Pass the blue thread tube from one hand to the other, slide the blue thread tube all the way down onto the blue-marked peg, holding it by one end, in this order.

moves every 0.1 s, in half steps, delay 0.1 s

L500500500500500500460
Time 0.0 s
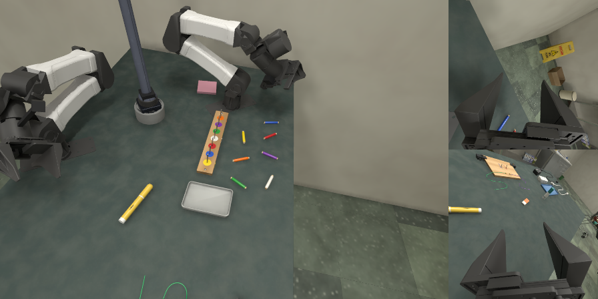C548 R417622326542552426456440433075 L578621456575565511555447436075

R507500502500496500500 L497500497492492502460
R516498506498488500500 L493502489481480507461
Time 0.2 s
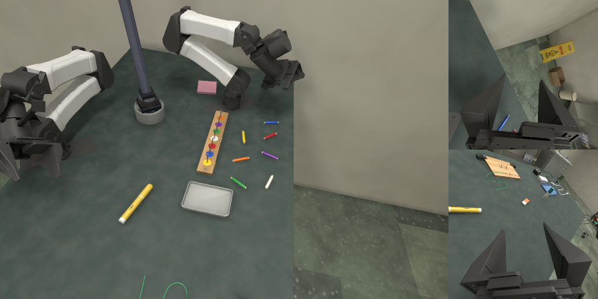C548 R417622326543552426456440433075 L578621456575566511556447436056

R523496509497482503500 L489502480470466512500
R527496510497480503500 L485500475464456513500
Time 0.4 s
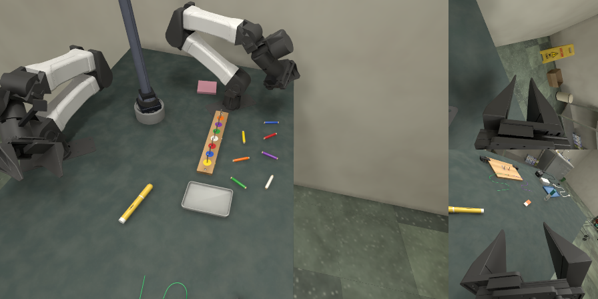C548 R419622326546551427459440431075 L577621454572568511562444444027

R531496509495480503500 L483496467462450514500
R535494510495478503500 L484494463462444512500
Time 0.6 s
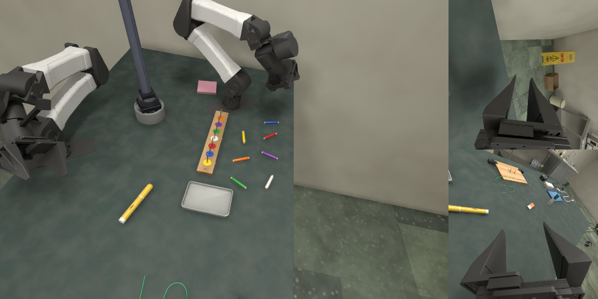C548 R421622328551551431465439429075 L576621452567573513571441461027

R537494509495478503500 L483496457464440511500
R537496509497480503500 L480496454463436509500
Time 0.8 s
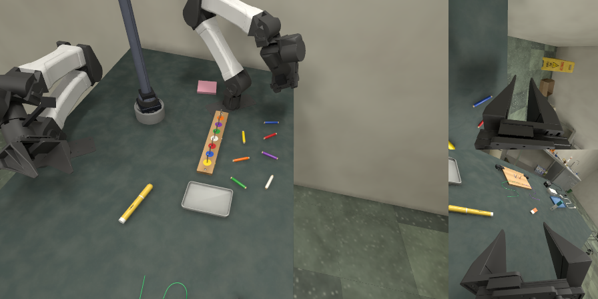C548 R425622329556551434472437428075 L574621448562577515579441482027

R537494507495480503500 L477498450465436507500
R539494509497480503500 L475502449466432505500
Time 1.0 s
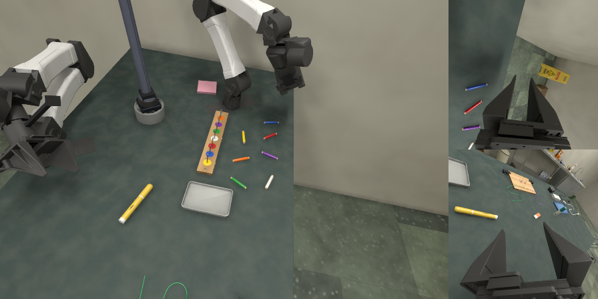C548 R430621330561550439480435426075 L572620442554582518581443512027

R541494508496482501500 L471506450468430502500
R543492508496482501500 L468510448467430500500
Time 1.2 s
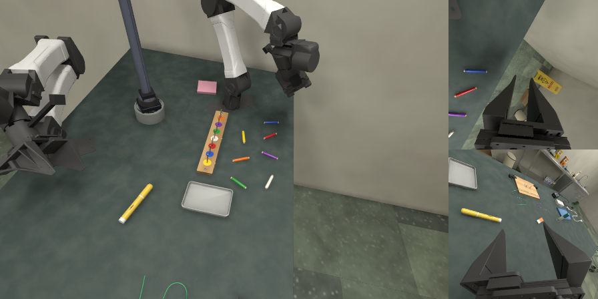C548 R433621331564551443485435426075 L570621439550584521578446530027

R543490508494480501500 L465514451466430496500
R546492509496480501500 L459518453466430494500
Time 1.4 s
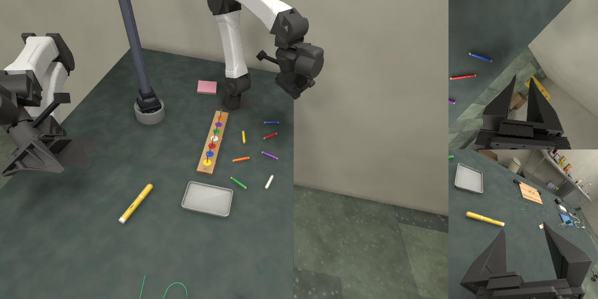C548 R437620333568550446491433426075 L567622434546586522568450553027

R545490507496482501500 L454524458466432488500
R547490507496482501500 L451528463465434484500
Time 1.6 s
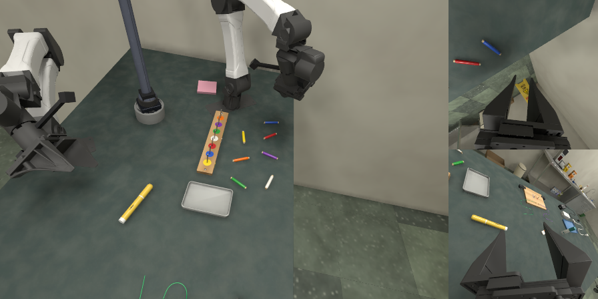C548 R441620334572550452497433426075 L563623430543587523553455572027

R549490506496480501500 L449534472462436479500
R550488508496480501500 L449540480458442474500
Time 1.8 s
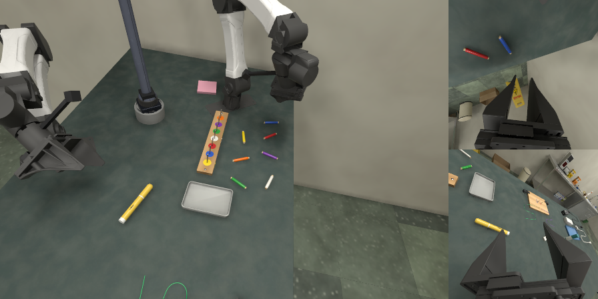C548 R446619336575550456503432427075 L558626426543587522534462586027

R550490508494480501500 L454548489457448470500
R551490507494480501500 L464552495457456468500
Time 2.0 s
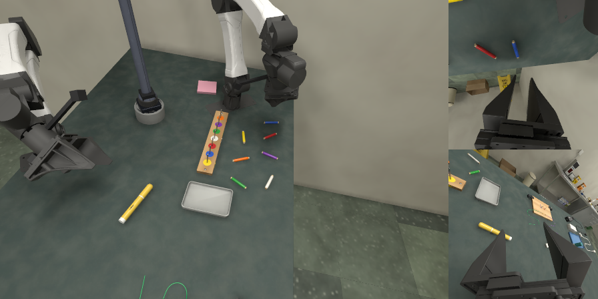C548 R450618337577551462509432428075 L553630425547586518514472595027

R551492507493480504500 L475550500460466471500
R551490507492480502500 L484546500464476474500
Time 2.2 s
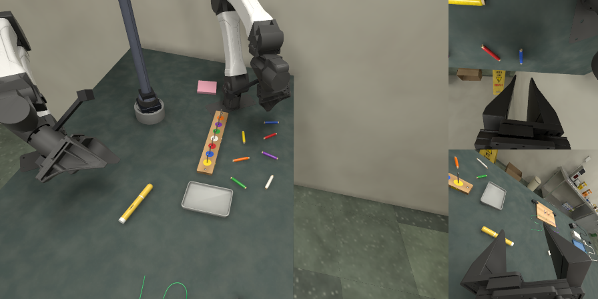C548 R455618338580551468515431429075 L550635424553583513499485599027

R540492504492484502500 L492534500474484480500
R524494498
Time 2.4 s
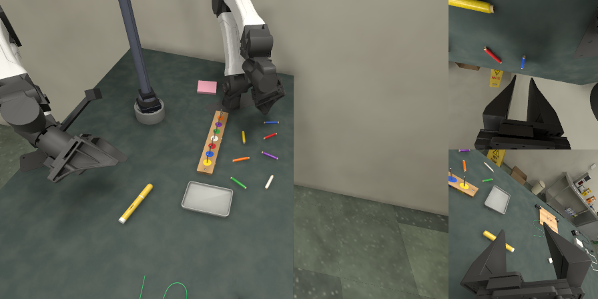C548 R459617340582551473521431431075 L548639425559580508491496600027

hold
hold
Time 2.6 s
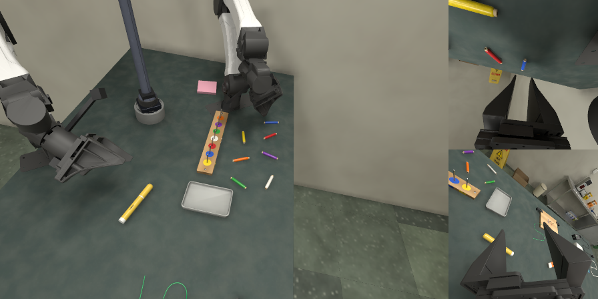C548 R461617340582552474523430432075 L548640425561579507489499599027

L504502499
L508514500498498499500
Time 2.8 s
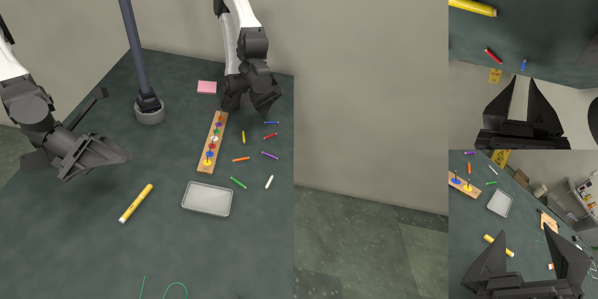C548 R461617340581552474522430432075 L548641425561579507489499599027

L517526502496496499500
L523534502496496499500
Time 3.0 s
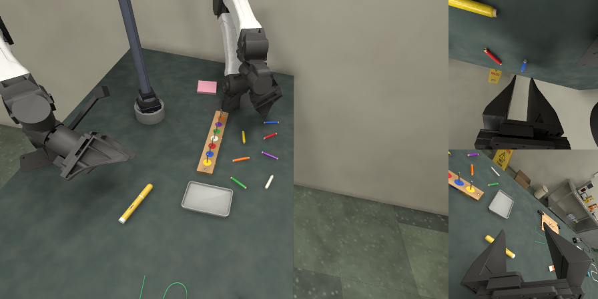C548 R461617340582552474523430432075 L550643425561579507488501599027

L525538502498496499500
L521538503498498500500
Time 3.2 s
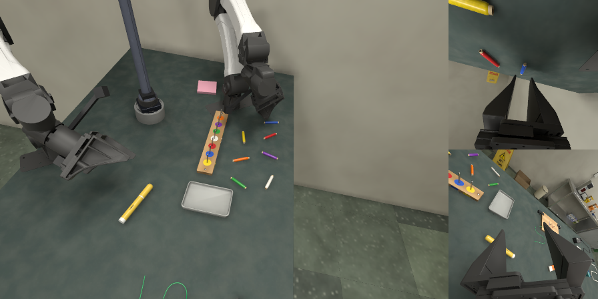C548 R461617340582552474523430432075 L551645425561579507487502599027

L515536500
L508530500
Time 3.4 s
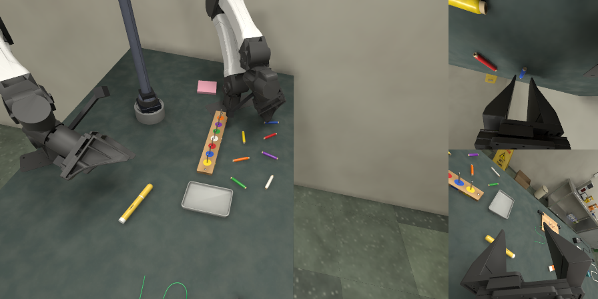C548 R461617340582552474523430432075 L553649425561579507486502599027

L506524499
L502514500
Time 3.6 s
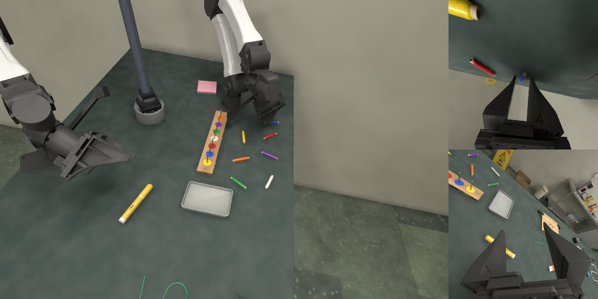C548 R461617340582552474523430432075 L554651425561579507486502599027

hold
L500504498498500500473
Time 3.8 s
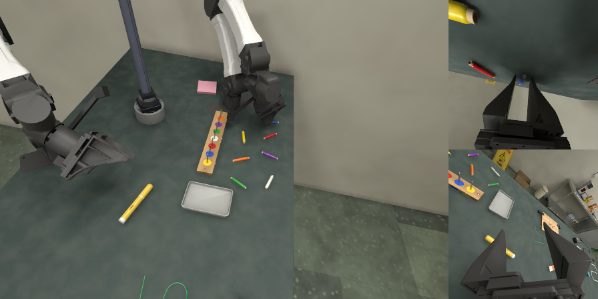C548 R461617340582552474523430432075 L554652426561579507486502599027

hold
hold
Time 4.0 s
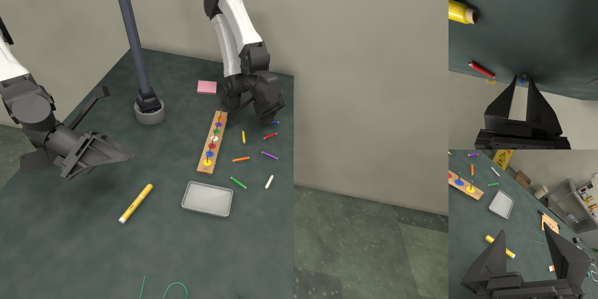C548 R461617340582552474523430432075 L554652426561579507486502599013

hold
hold
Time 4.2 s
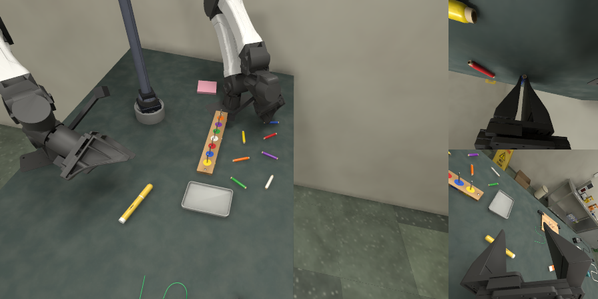C548 R461617340582552474523430432075 L554652426561579507486502599008

hold
R513494501496492499460 L502486493
R524492506494482501460 L503468487498502500500
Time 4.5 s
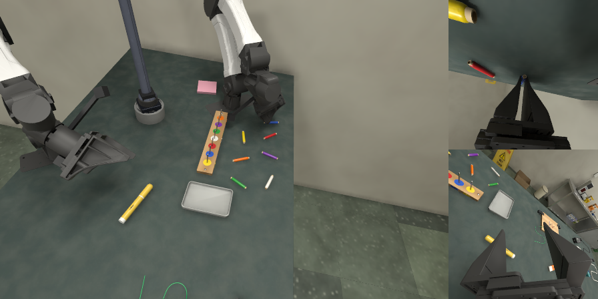C548 R461617340582552475523430433069 L554652425561579507486502599008

R536492511494474501461 L501452481500510498500
R543492514492470502500 L498448476499520496500
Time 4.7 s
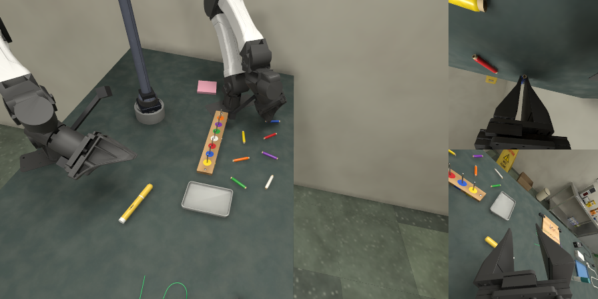C548 R464617341583553481530430436030 L555647424562579505488503599008

R549490514492468500500 L493448471499532494500
R553488513492468500500 L488452468500538494500
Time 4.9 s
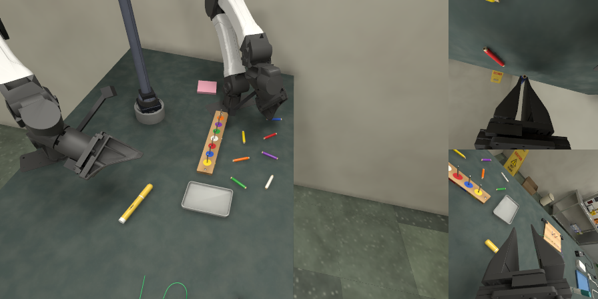C548 R467617342583554486535429439030 L555644422563578501494504600008

R555486513492468500500 L481458466500542494500
R557486514492468500500 L476462463500544492500
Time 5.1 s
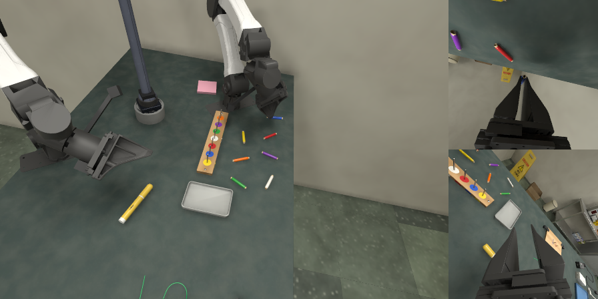C548 R472616344584554494542429444030 L553639418564576493507504600008

R558486516492470500500 L470466462498544492500
R558490516494470501500 L465470459498544492500
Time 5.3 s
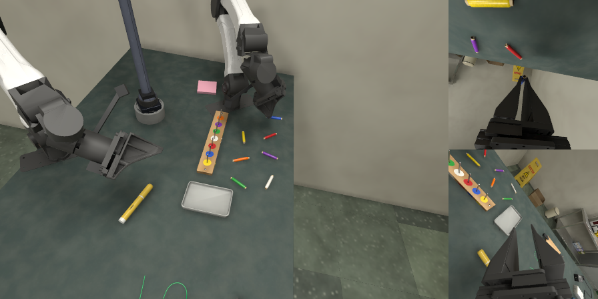C548 R477615345584554501548428450030 L551636415564575483521504598008

R558490518494468501500 L462472458500544492500
R557492521495468503500 L462474456499542490500
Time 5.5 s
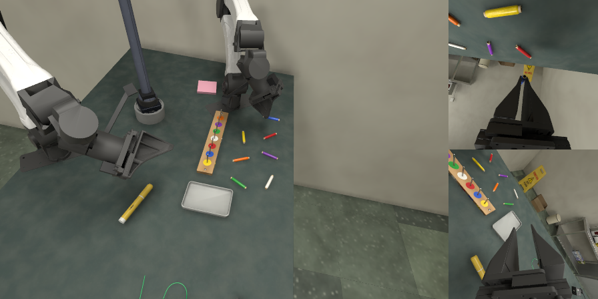C548 R483613346583555508552427456030 L547633411563573473535505594008

R557490521495468503500 L459474453498542490500
R557492521495468503500 L459476451498544490500
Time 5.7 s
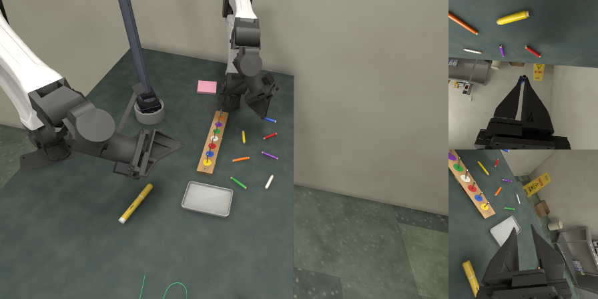C548 R488613348581556516558427463030 L543631407560571464548504588008

R555494521495468503500 L456480449498544490500
R553496522495468503500 L456480447498544490500
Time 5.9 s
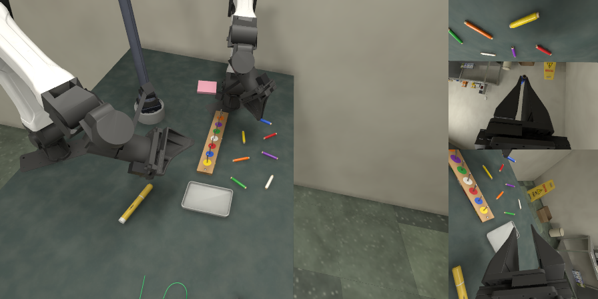C548 R494612350578558524563427472030 L538629401555569454563502578008

R551496522495468503500 L454480448498542490500
R549498523497468503500 L454482448498544490500
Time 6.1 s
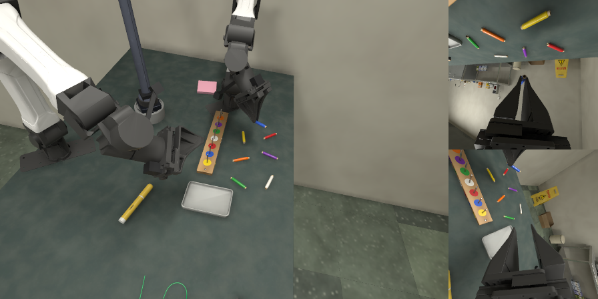C548 R498611352575559529565428478030 L535628397552568448570501571008

R545498524497468503500 L452484450496544491500
R543500524497468503500 L452484450496544491500
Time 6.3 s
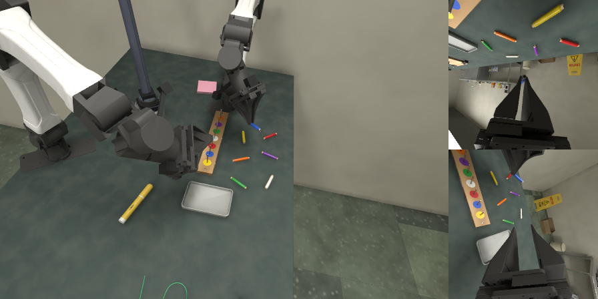C548 R504611354570561538569428488030 L530626392544566439582499558008

R537502526494468501500 L452482450496544493500
R534504527494468501500 L453482452498544492500
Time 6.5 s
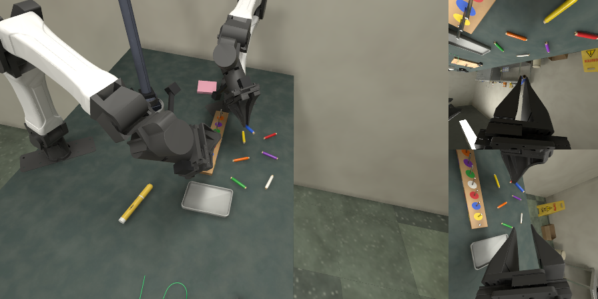C548 R506611356567562542570429494030 L527625389539564434587497549008

R529506526497468503500 L456482456498544492500
R525506525497470503500 L459482459496544493500
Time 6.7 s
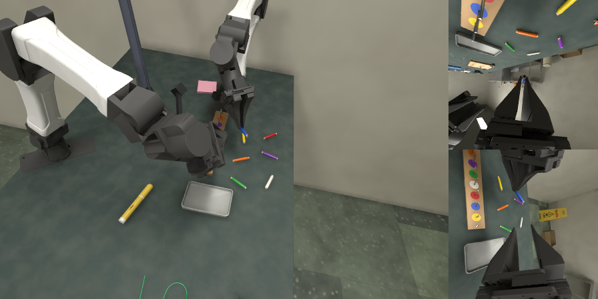C548 R510611358562563547571429503030 L522623385531563429593495537008

R519508524497470503500 L463480460496544493500
R514508523496472501500 L468478465496542493500
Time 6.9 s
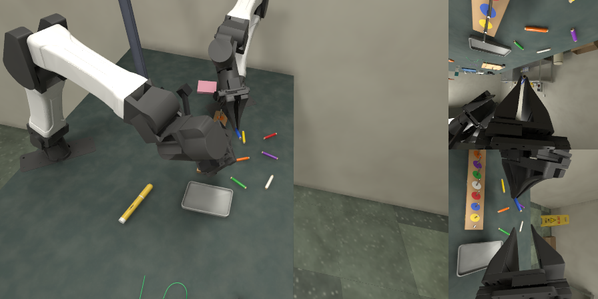C548 R512612361554565553571431512030 L518622380520562424598493520008

R508506516498480500500 L478484477497530495500
hold
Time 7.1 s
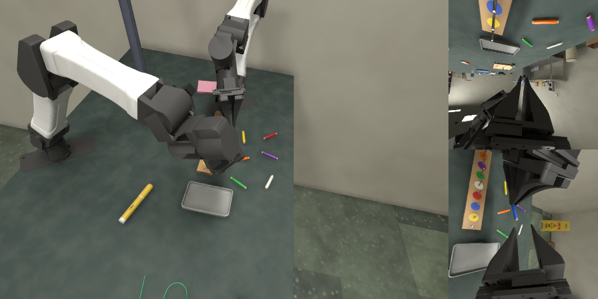C548 R513613362550566556571432517030 L516620378514561422599491511008

hold
hold
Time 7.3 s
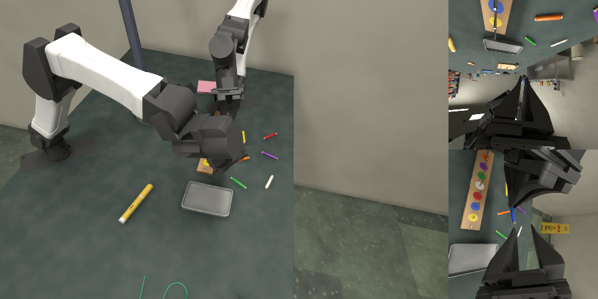C548 R513612363549566557570431519030 L515620378512561421599491508008

R502518508502496500500
R503530514502492501500
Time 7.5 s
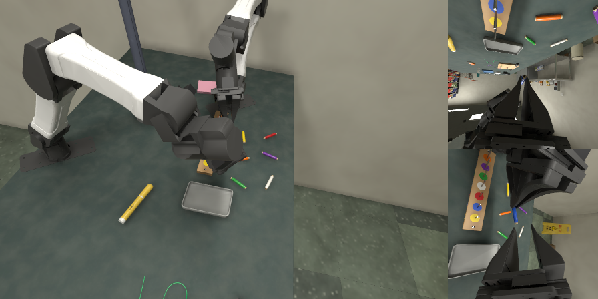C548 R513613363549566557570431519030 L515620378512561421599491508008

R504540517503488503500
R507538519502488501500
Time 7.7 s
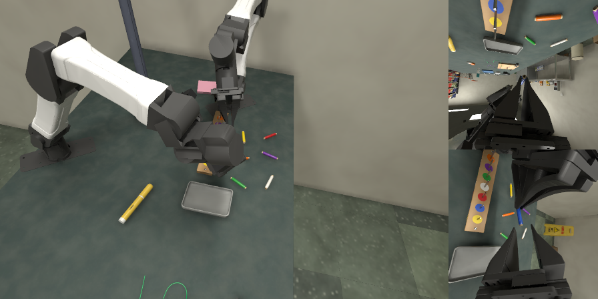C548 R513617365546566559571432521030 L515620378512561421599491508008

R507534521502492501500
R509526520
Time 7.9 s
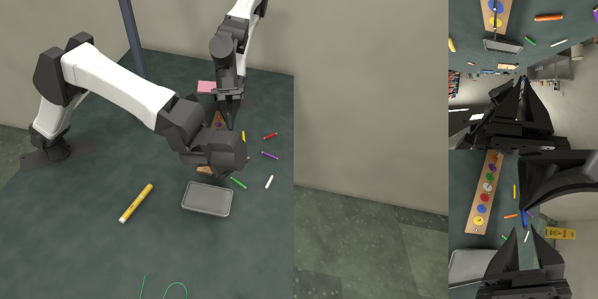C548 R514619366544566560571433522030 L515620378512561421599491508008

R509520518
R508516516
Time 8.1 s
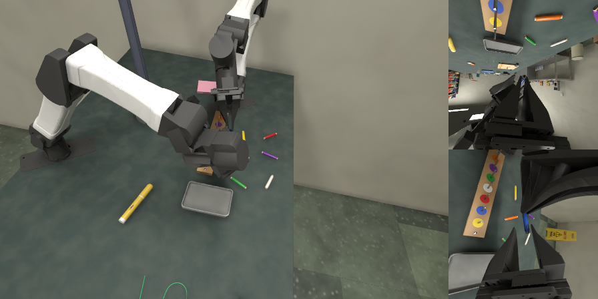C548 R515622368544566561570432523030 L515620378512561421599491508008

R505512511
hold
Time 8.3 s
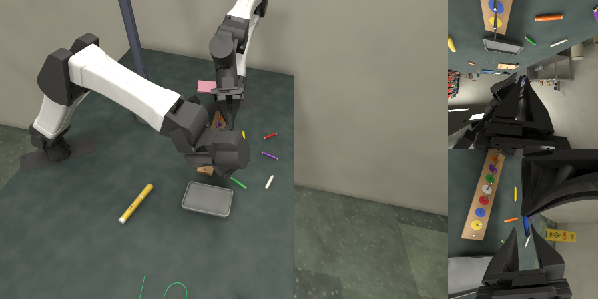C548 R515622369544566561570432523030 L515620378512561421599491508008

hold
R502506500500500502470
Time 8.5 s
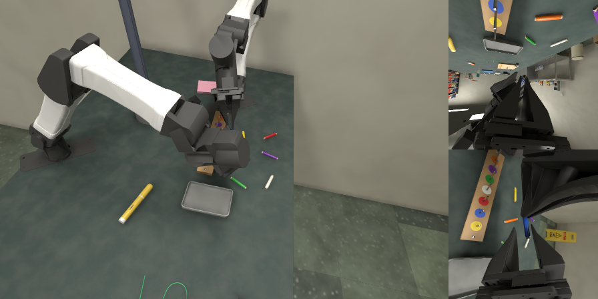C548 R515622370544566561570432523030 L515620378512561421599491508008

hold
L501496496
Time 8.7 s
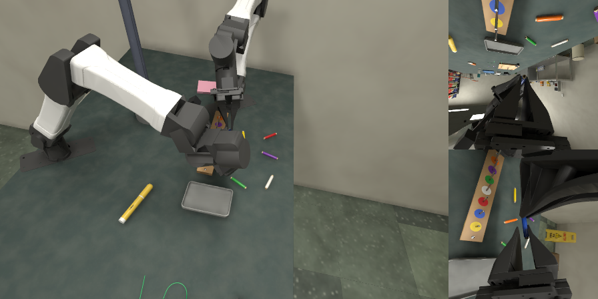C548 R516622370544565562569431523009 L515620378510561422599492506008

hold
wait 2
L505494495497498497518
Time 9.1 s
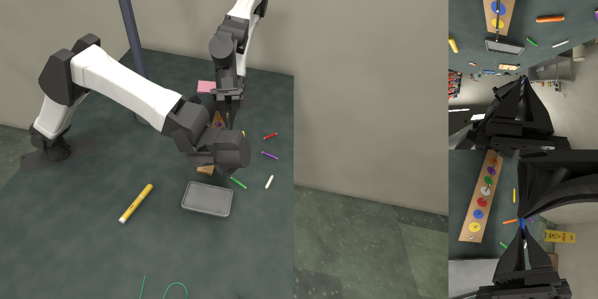C548 R516622370544565562569431522008 L515620378510561422599492506008

hold
hold
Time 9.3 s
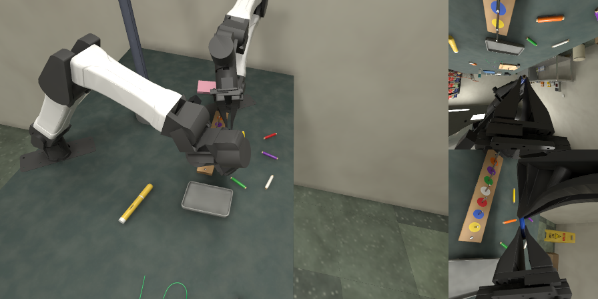C548 R516622370544565562569432523008 L515620378511561422599491507026

hold
R495506497490500502500 L500492502500506500514
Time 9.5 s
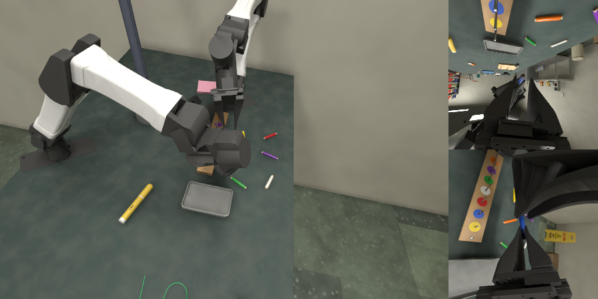C548 R516622370544565562569432523008 L515620378511561422599491507026

R494506491478500504500 L500484515502518501500
R491502490466498503500 L502484531507530502535
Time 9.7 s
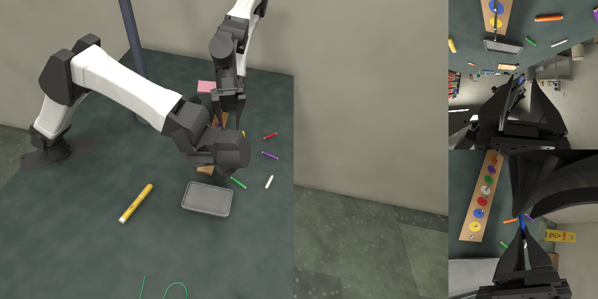C548 R516623369544566561570432524008 L515620378511561422599491506040

R490498492459498502500 L506488540509536504500
R487496497455496501500 L511496545511538503500
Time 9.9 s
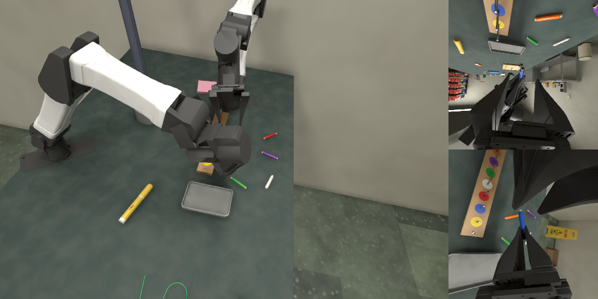C548 R515623368543572554570436530008 L515618380503562422600492498061

R484494500455496501500 L518502545511540503500
R478494504455496503500 L522506544511540503500
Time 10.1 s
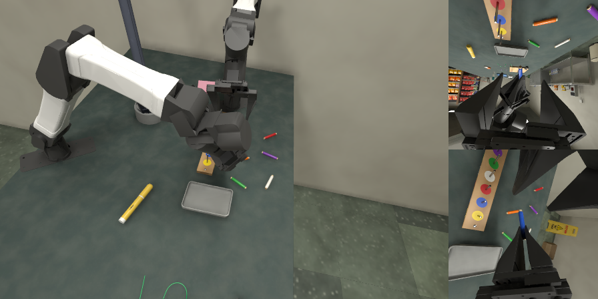C548 R514623368543581541570442542008 L517618385491566425598493482075

R473496507458498505500 L524508544511540503500
R470500512458498505500 L523510542509540504500
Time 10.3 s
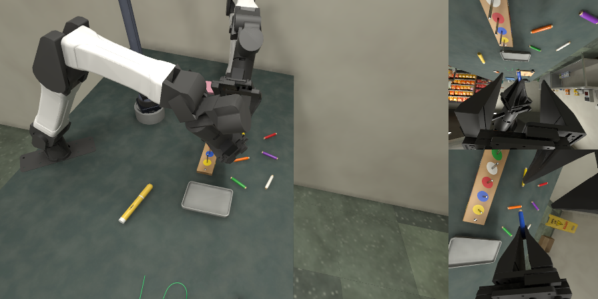C548 R513622368543584532569447548008 L518618388483568429596495472075

R470500514456498505500 L523510540510540506500
R472500513456498505500 L520510538510538506500
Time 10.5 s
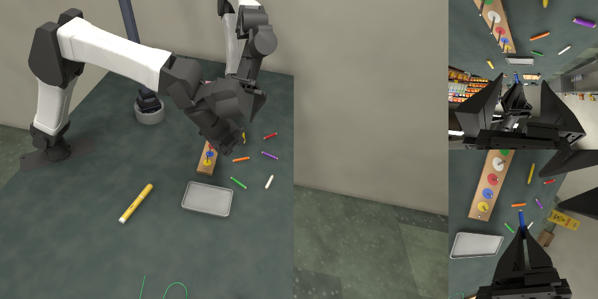C548 R511622369542588520570454555008 L521619392474570434592497460075

R472500513456498505500 L518506537510538506500
R469502514458496505500 L511504528508532506500
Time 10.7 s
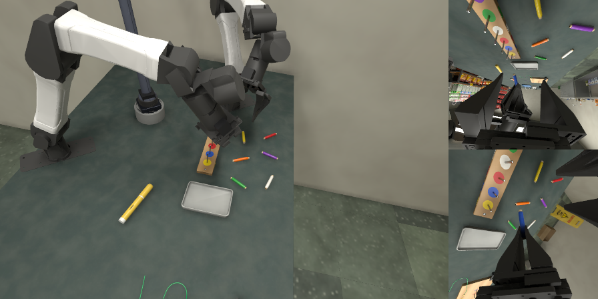C548 R509622371541591504570465563008 L523621397463573442584500446075

R469502514456496505500 L506500515
R472504513456498505500
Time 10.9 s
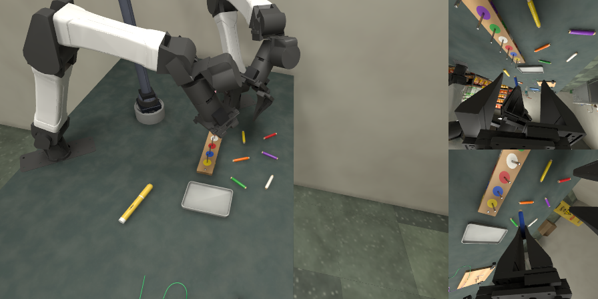C548 R507622372541591495569473567008 L525621399457573447580503440075

R476504510455498503500
R478508512457498503500
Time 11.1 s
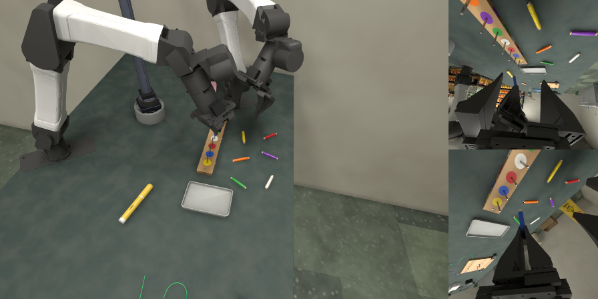C548 R505623373540590483569483571008 L525621399455573449578504438075

R482508509457498503500
R485512508457500503500
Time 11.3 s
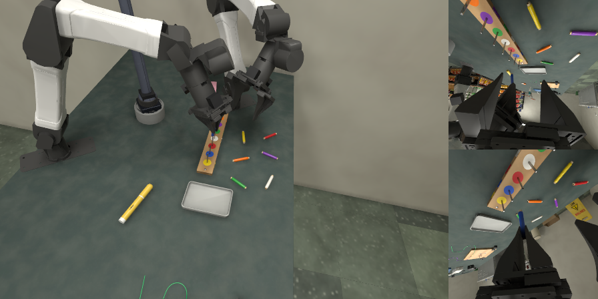C548 R502623374540587471568494573008 L525621399455573449578504438075

R490514502455500501500
R494522500466500503500
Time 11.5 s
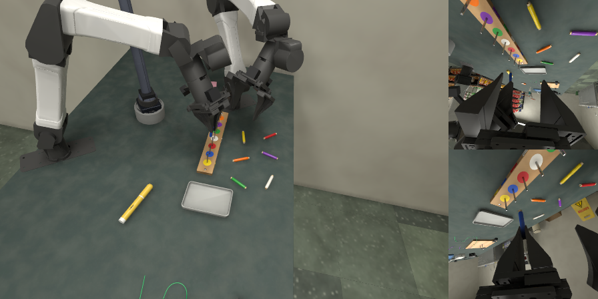C548 R501624375540582459567504574008 L525621399455573449578504438075

R496528499480502501500
R498528500
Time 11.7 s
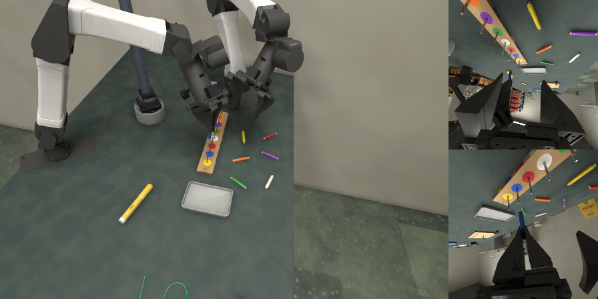C548 R501626375539577449567514573008 L525621399455573449578504438075

R500522500
R501514498
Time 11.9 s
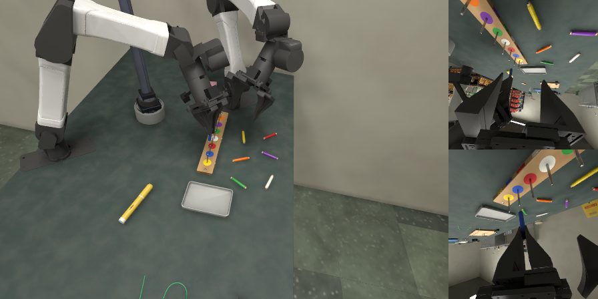C548 R500629375539575447567517572008 L525621399455573449578504438075

R502508500500500500500
hold
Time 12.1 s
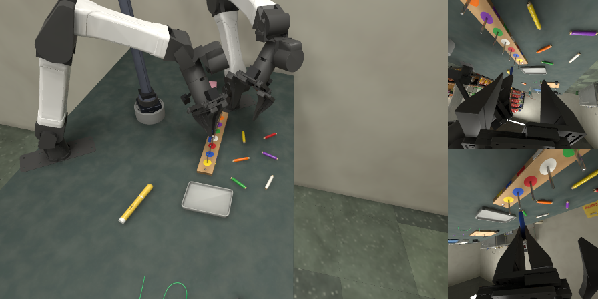C548 R500630375539575446567517572008 L525621399455573449578504438075

hold
R501502496500500498500
R502502493500500494500
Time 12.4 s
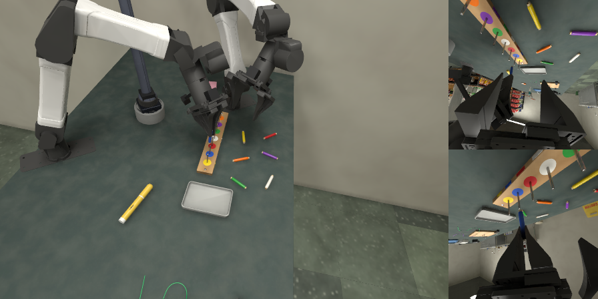C548 R500630375539575447567517572008 L525621399455573449578504438075

R504502491
R504500493499500494500
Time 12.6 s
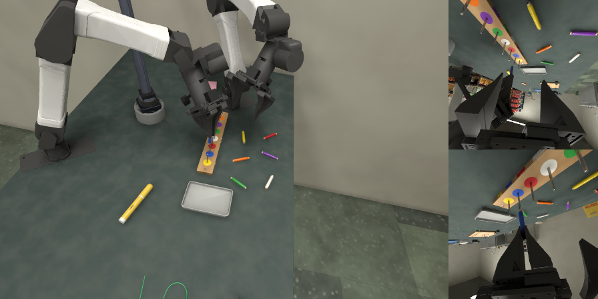C548 R500631374539575447567516572008 L525621399455573449578504438075

R503500495499500496500
hold
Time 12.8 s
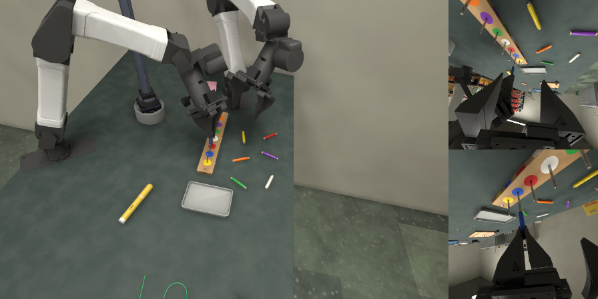C548 R501631374541574447568515572008 L525621399455573449578504438075

hold
R503498497498498499500
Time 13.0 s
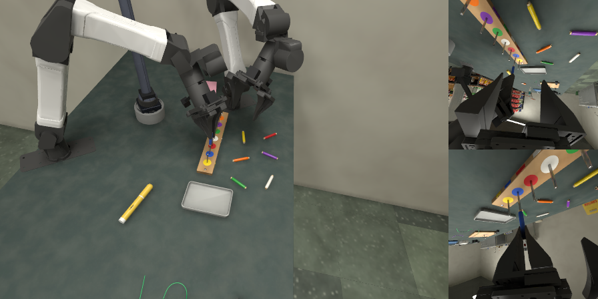C548 R501631373541574447568514572008 L525621399455573449578504438075

R505500497498496499500
hold
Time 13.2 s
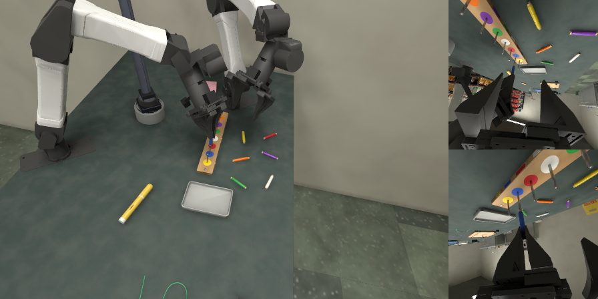C548 R501631373542574447568514572008 L525621399455573449578504438075

R501500498
R501500498
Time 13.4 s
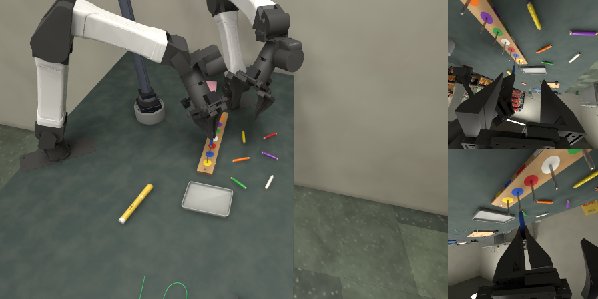C548 R501632373542573447567515573008 L525621399455573449578504438075

R501502498
R502504500
R502506500
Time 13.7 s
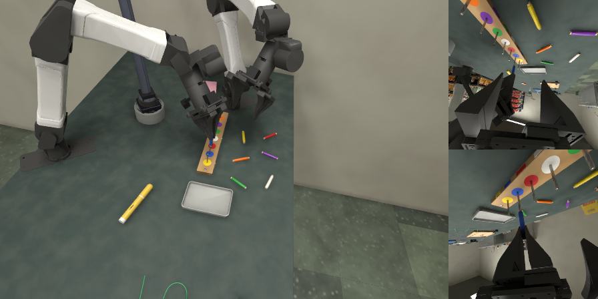C548 R501632373542573447567515573008 L525621399455573449578504438075

hold
hold
R500506500500498500500
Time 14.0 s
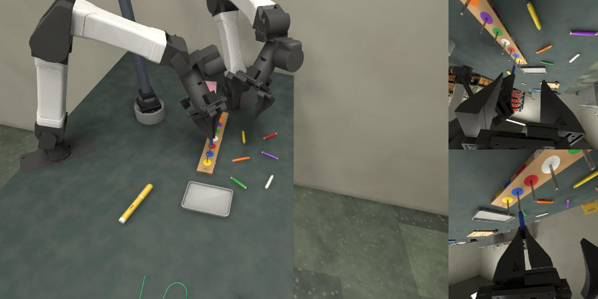C548 R501632373542573446567515573008 L525621399455573449578504438075

R498506500500498502500
R498506500499498502500
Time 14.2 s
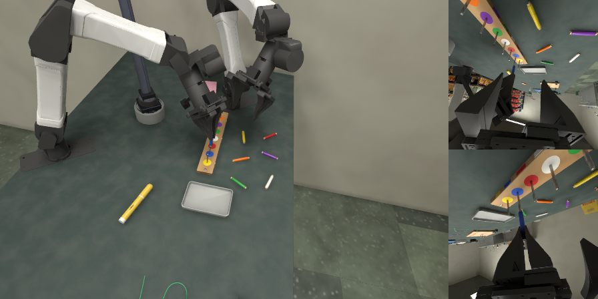C548 R501632373543573446567515573008 L525621399455573449578504438075

hold
R498506500
R498508500501498504500
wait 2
R497506503
R495504505
hold
R495506503501498504500
R495508503
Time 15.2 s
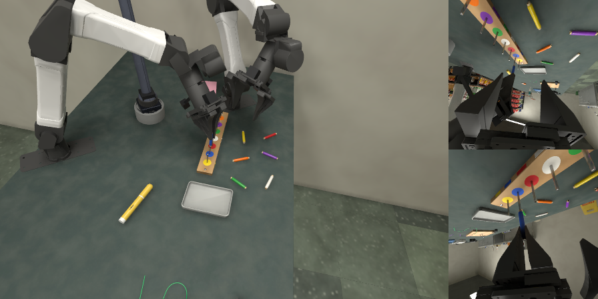C548 R501632374543573447566515574008 L525621399455573449578504438075

hold
hold
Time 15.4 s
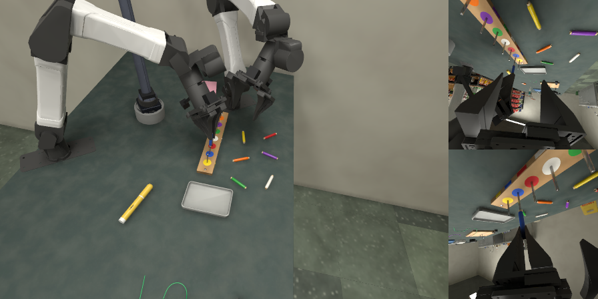C548 R501632374543573447566515574008 L525621399455573449578504438075

hold
R498514500
R500522500502500501500
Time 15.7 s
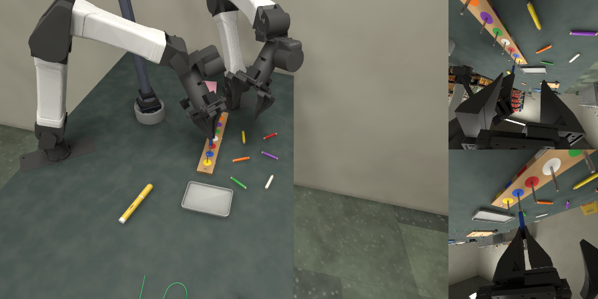C548 R501632374543573447566515574008 L525621399455573449578504438075

R500528500
R502528500504500499500
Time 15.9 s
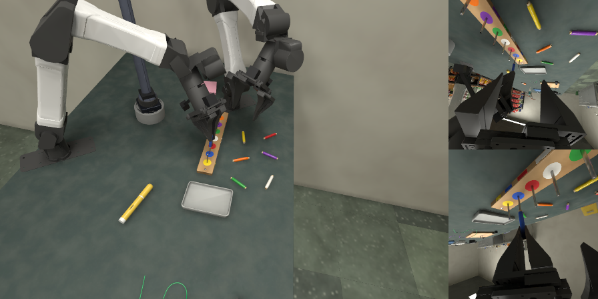C548 R501635374543573447566515574008 L525621399455573449578504438075

R502530500
R502530500
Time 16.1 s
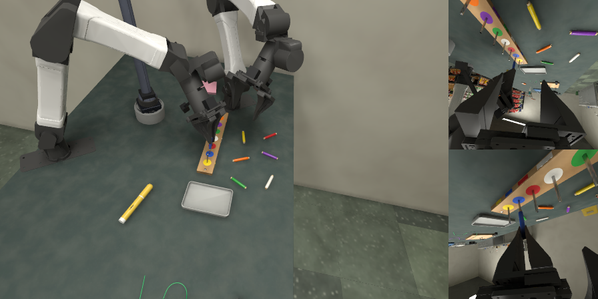C548 R501637374543574448566514574008 L525621399455573449578504438075

R500528502
R500524502
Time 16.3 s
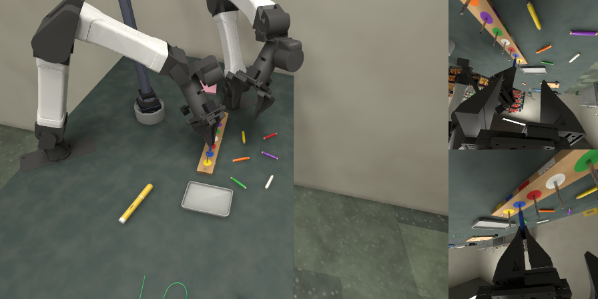C548 R501640374543574448566514574008 L525621399455573449578504438075

R502518501
R502514501
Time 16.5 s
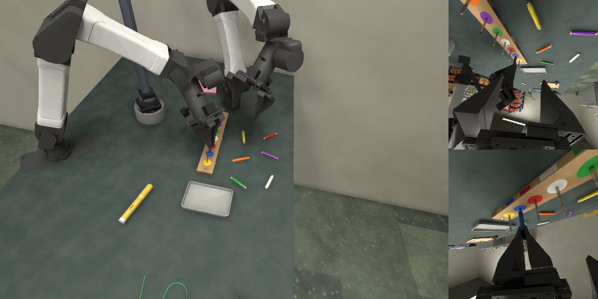C548 R501642374543574448566514574008 L525621399455573449578504438075

hold
hold
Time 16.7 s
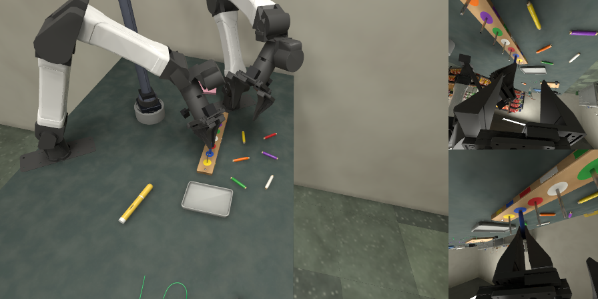C548 R501642374543574448566514574008 L525621399455573449578504438075

R500508502502500500520
hold
hold
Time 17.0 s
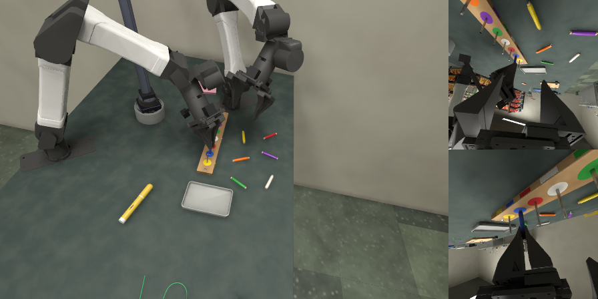C548 R501642374543574448566514574012 L525621399455573449578504438075

R502504501
R499496502
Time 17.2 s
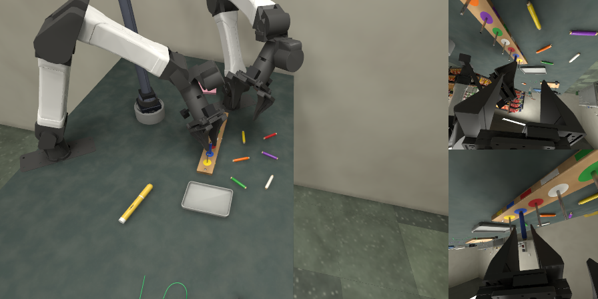C548 R501643374543574448566514574028 L525621399455573449578504438075

R496480507
R484460508
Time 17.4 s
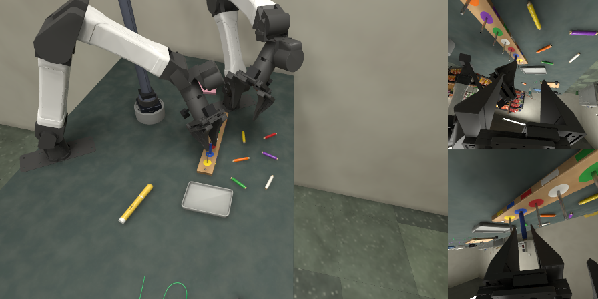C548 R500642374543574448566514574028 L525621399455573449578504438075

R473440509
R456430505500500500540
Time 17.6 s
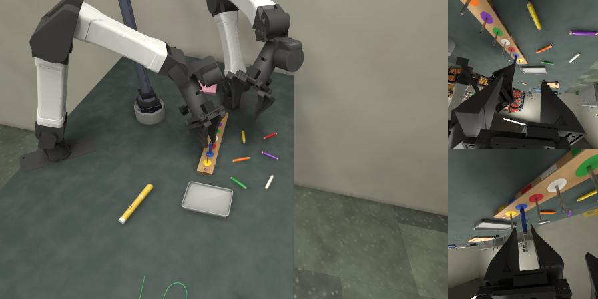C548 R499638375543574448566513574028 L525621399455573449578504438075

R442424498500500500540
R434426494500500500539
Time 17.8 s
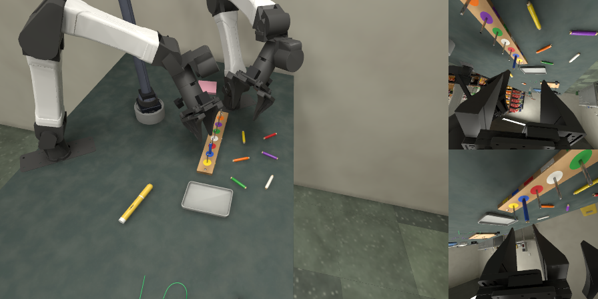C548 R495631375543574449566513574047 L525621399455573449578504438075

R440438493
R455456493
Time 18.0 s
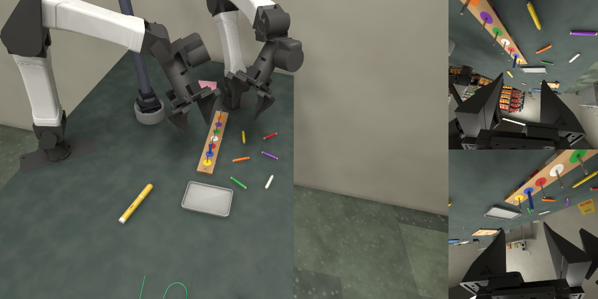C548 R489625375544574449565513575075 L525621399455573449578504438075

R474478496
hold
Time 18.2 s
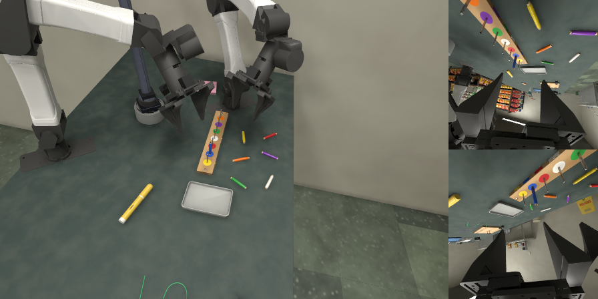C548 R486621374544574449565513575075 L525621399455573449578504438075

hold
hold
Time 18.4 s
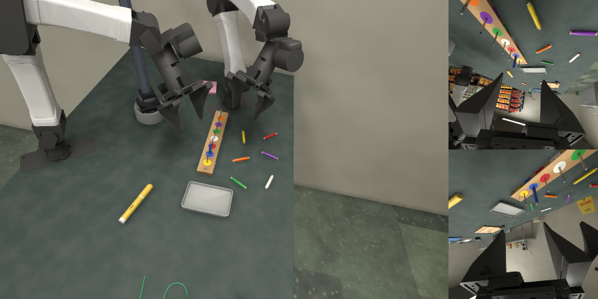C548 R485621374543574449565513575075 L525621399455573449578504438075

hold
hold
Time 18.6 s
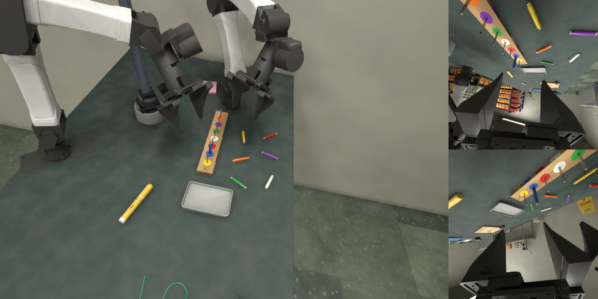C548 R485621374543574449565513575075 L525621399455573449578504438075

hold
hold
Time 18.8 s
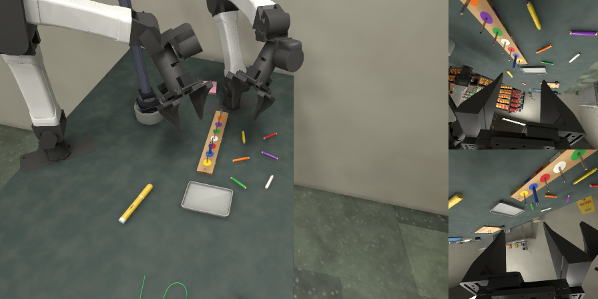C548 R485621374543574449565513575075 L525621399455573449578504438075

hold
hold
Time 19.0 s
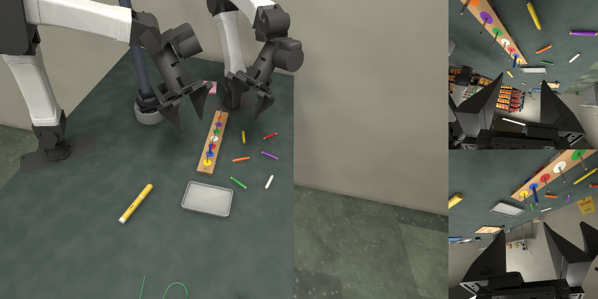C548 R485621374543574449565513575075 L525621399455573449578504438075

done
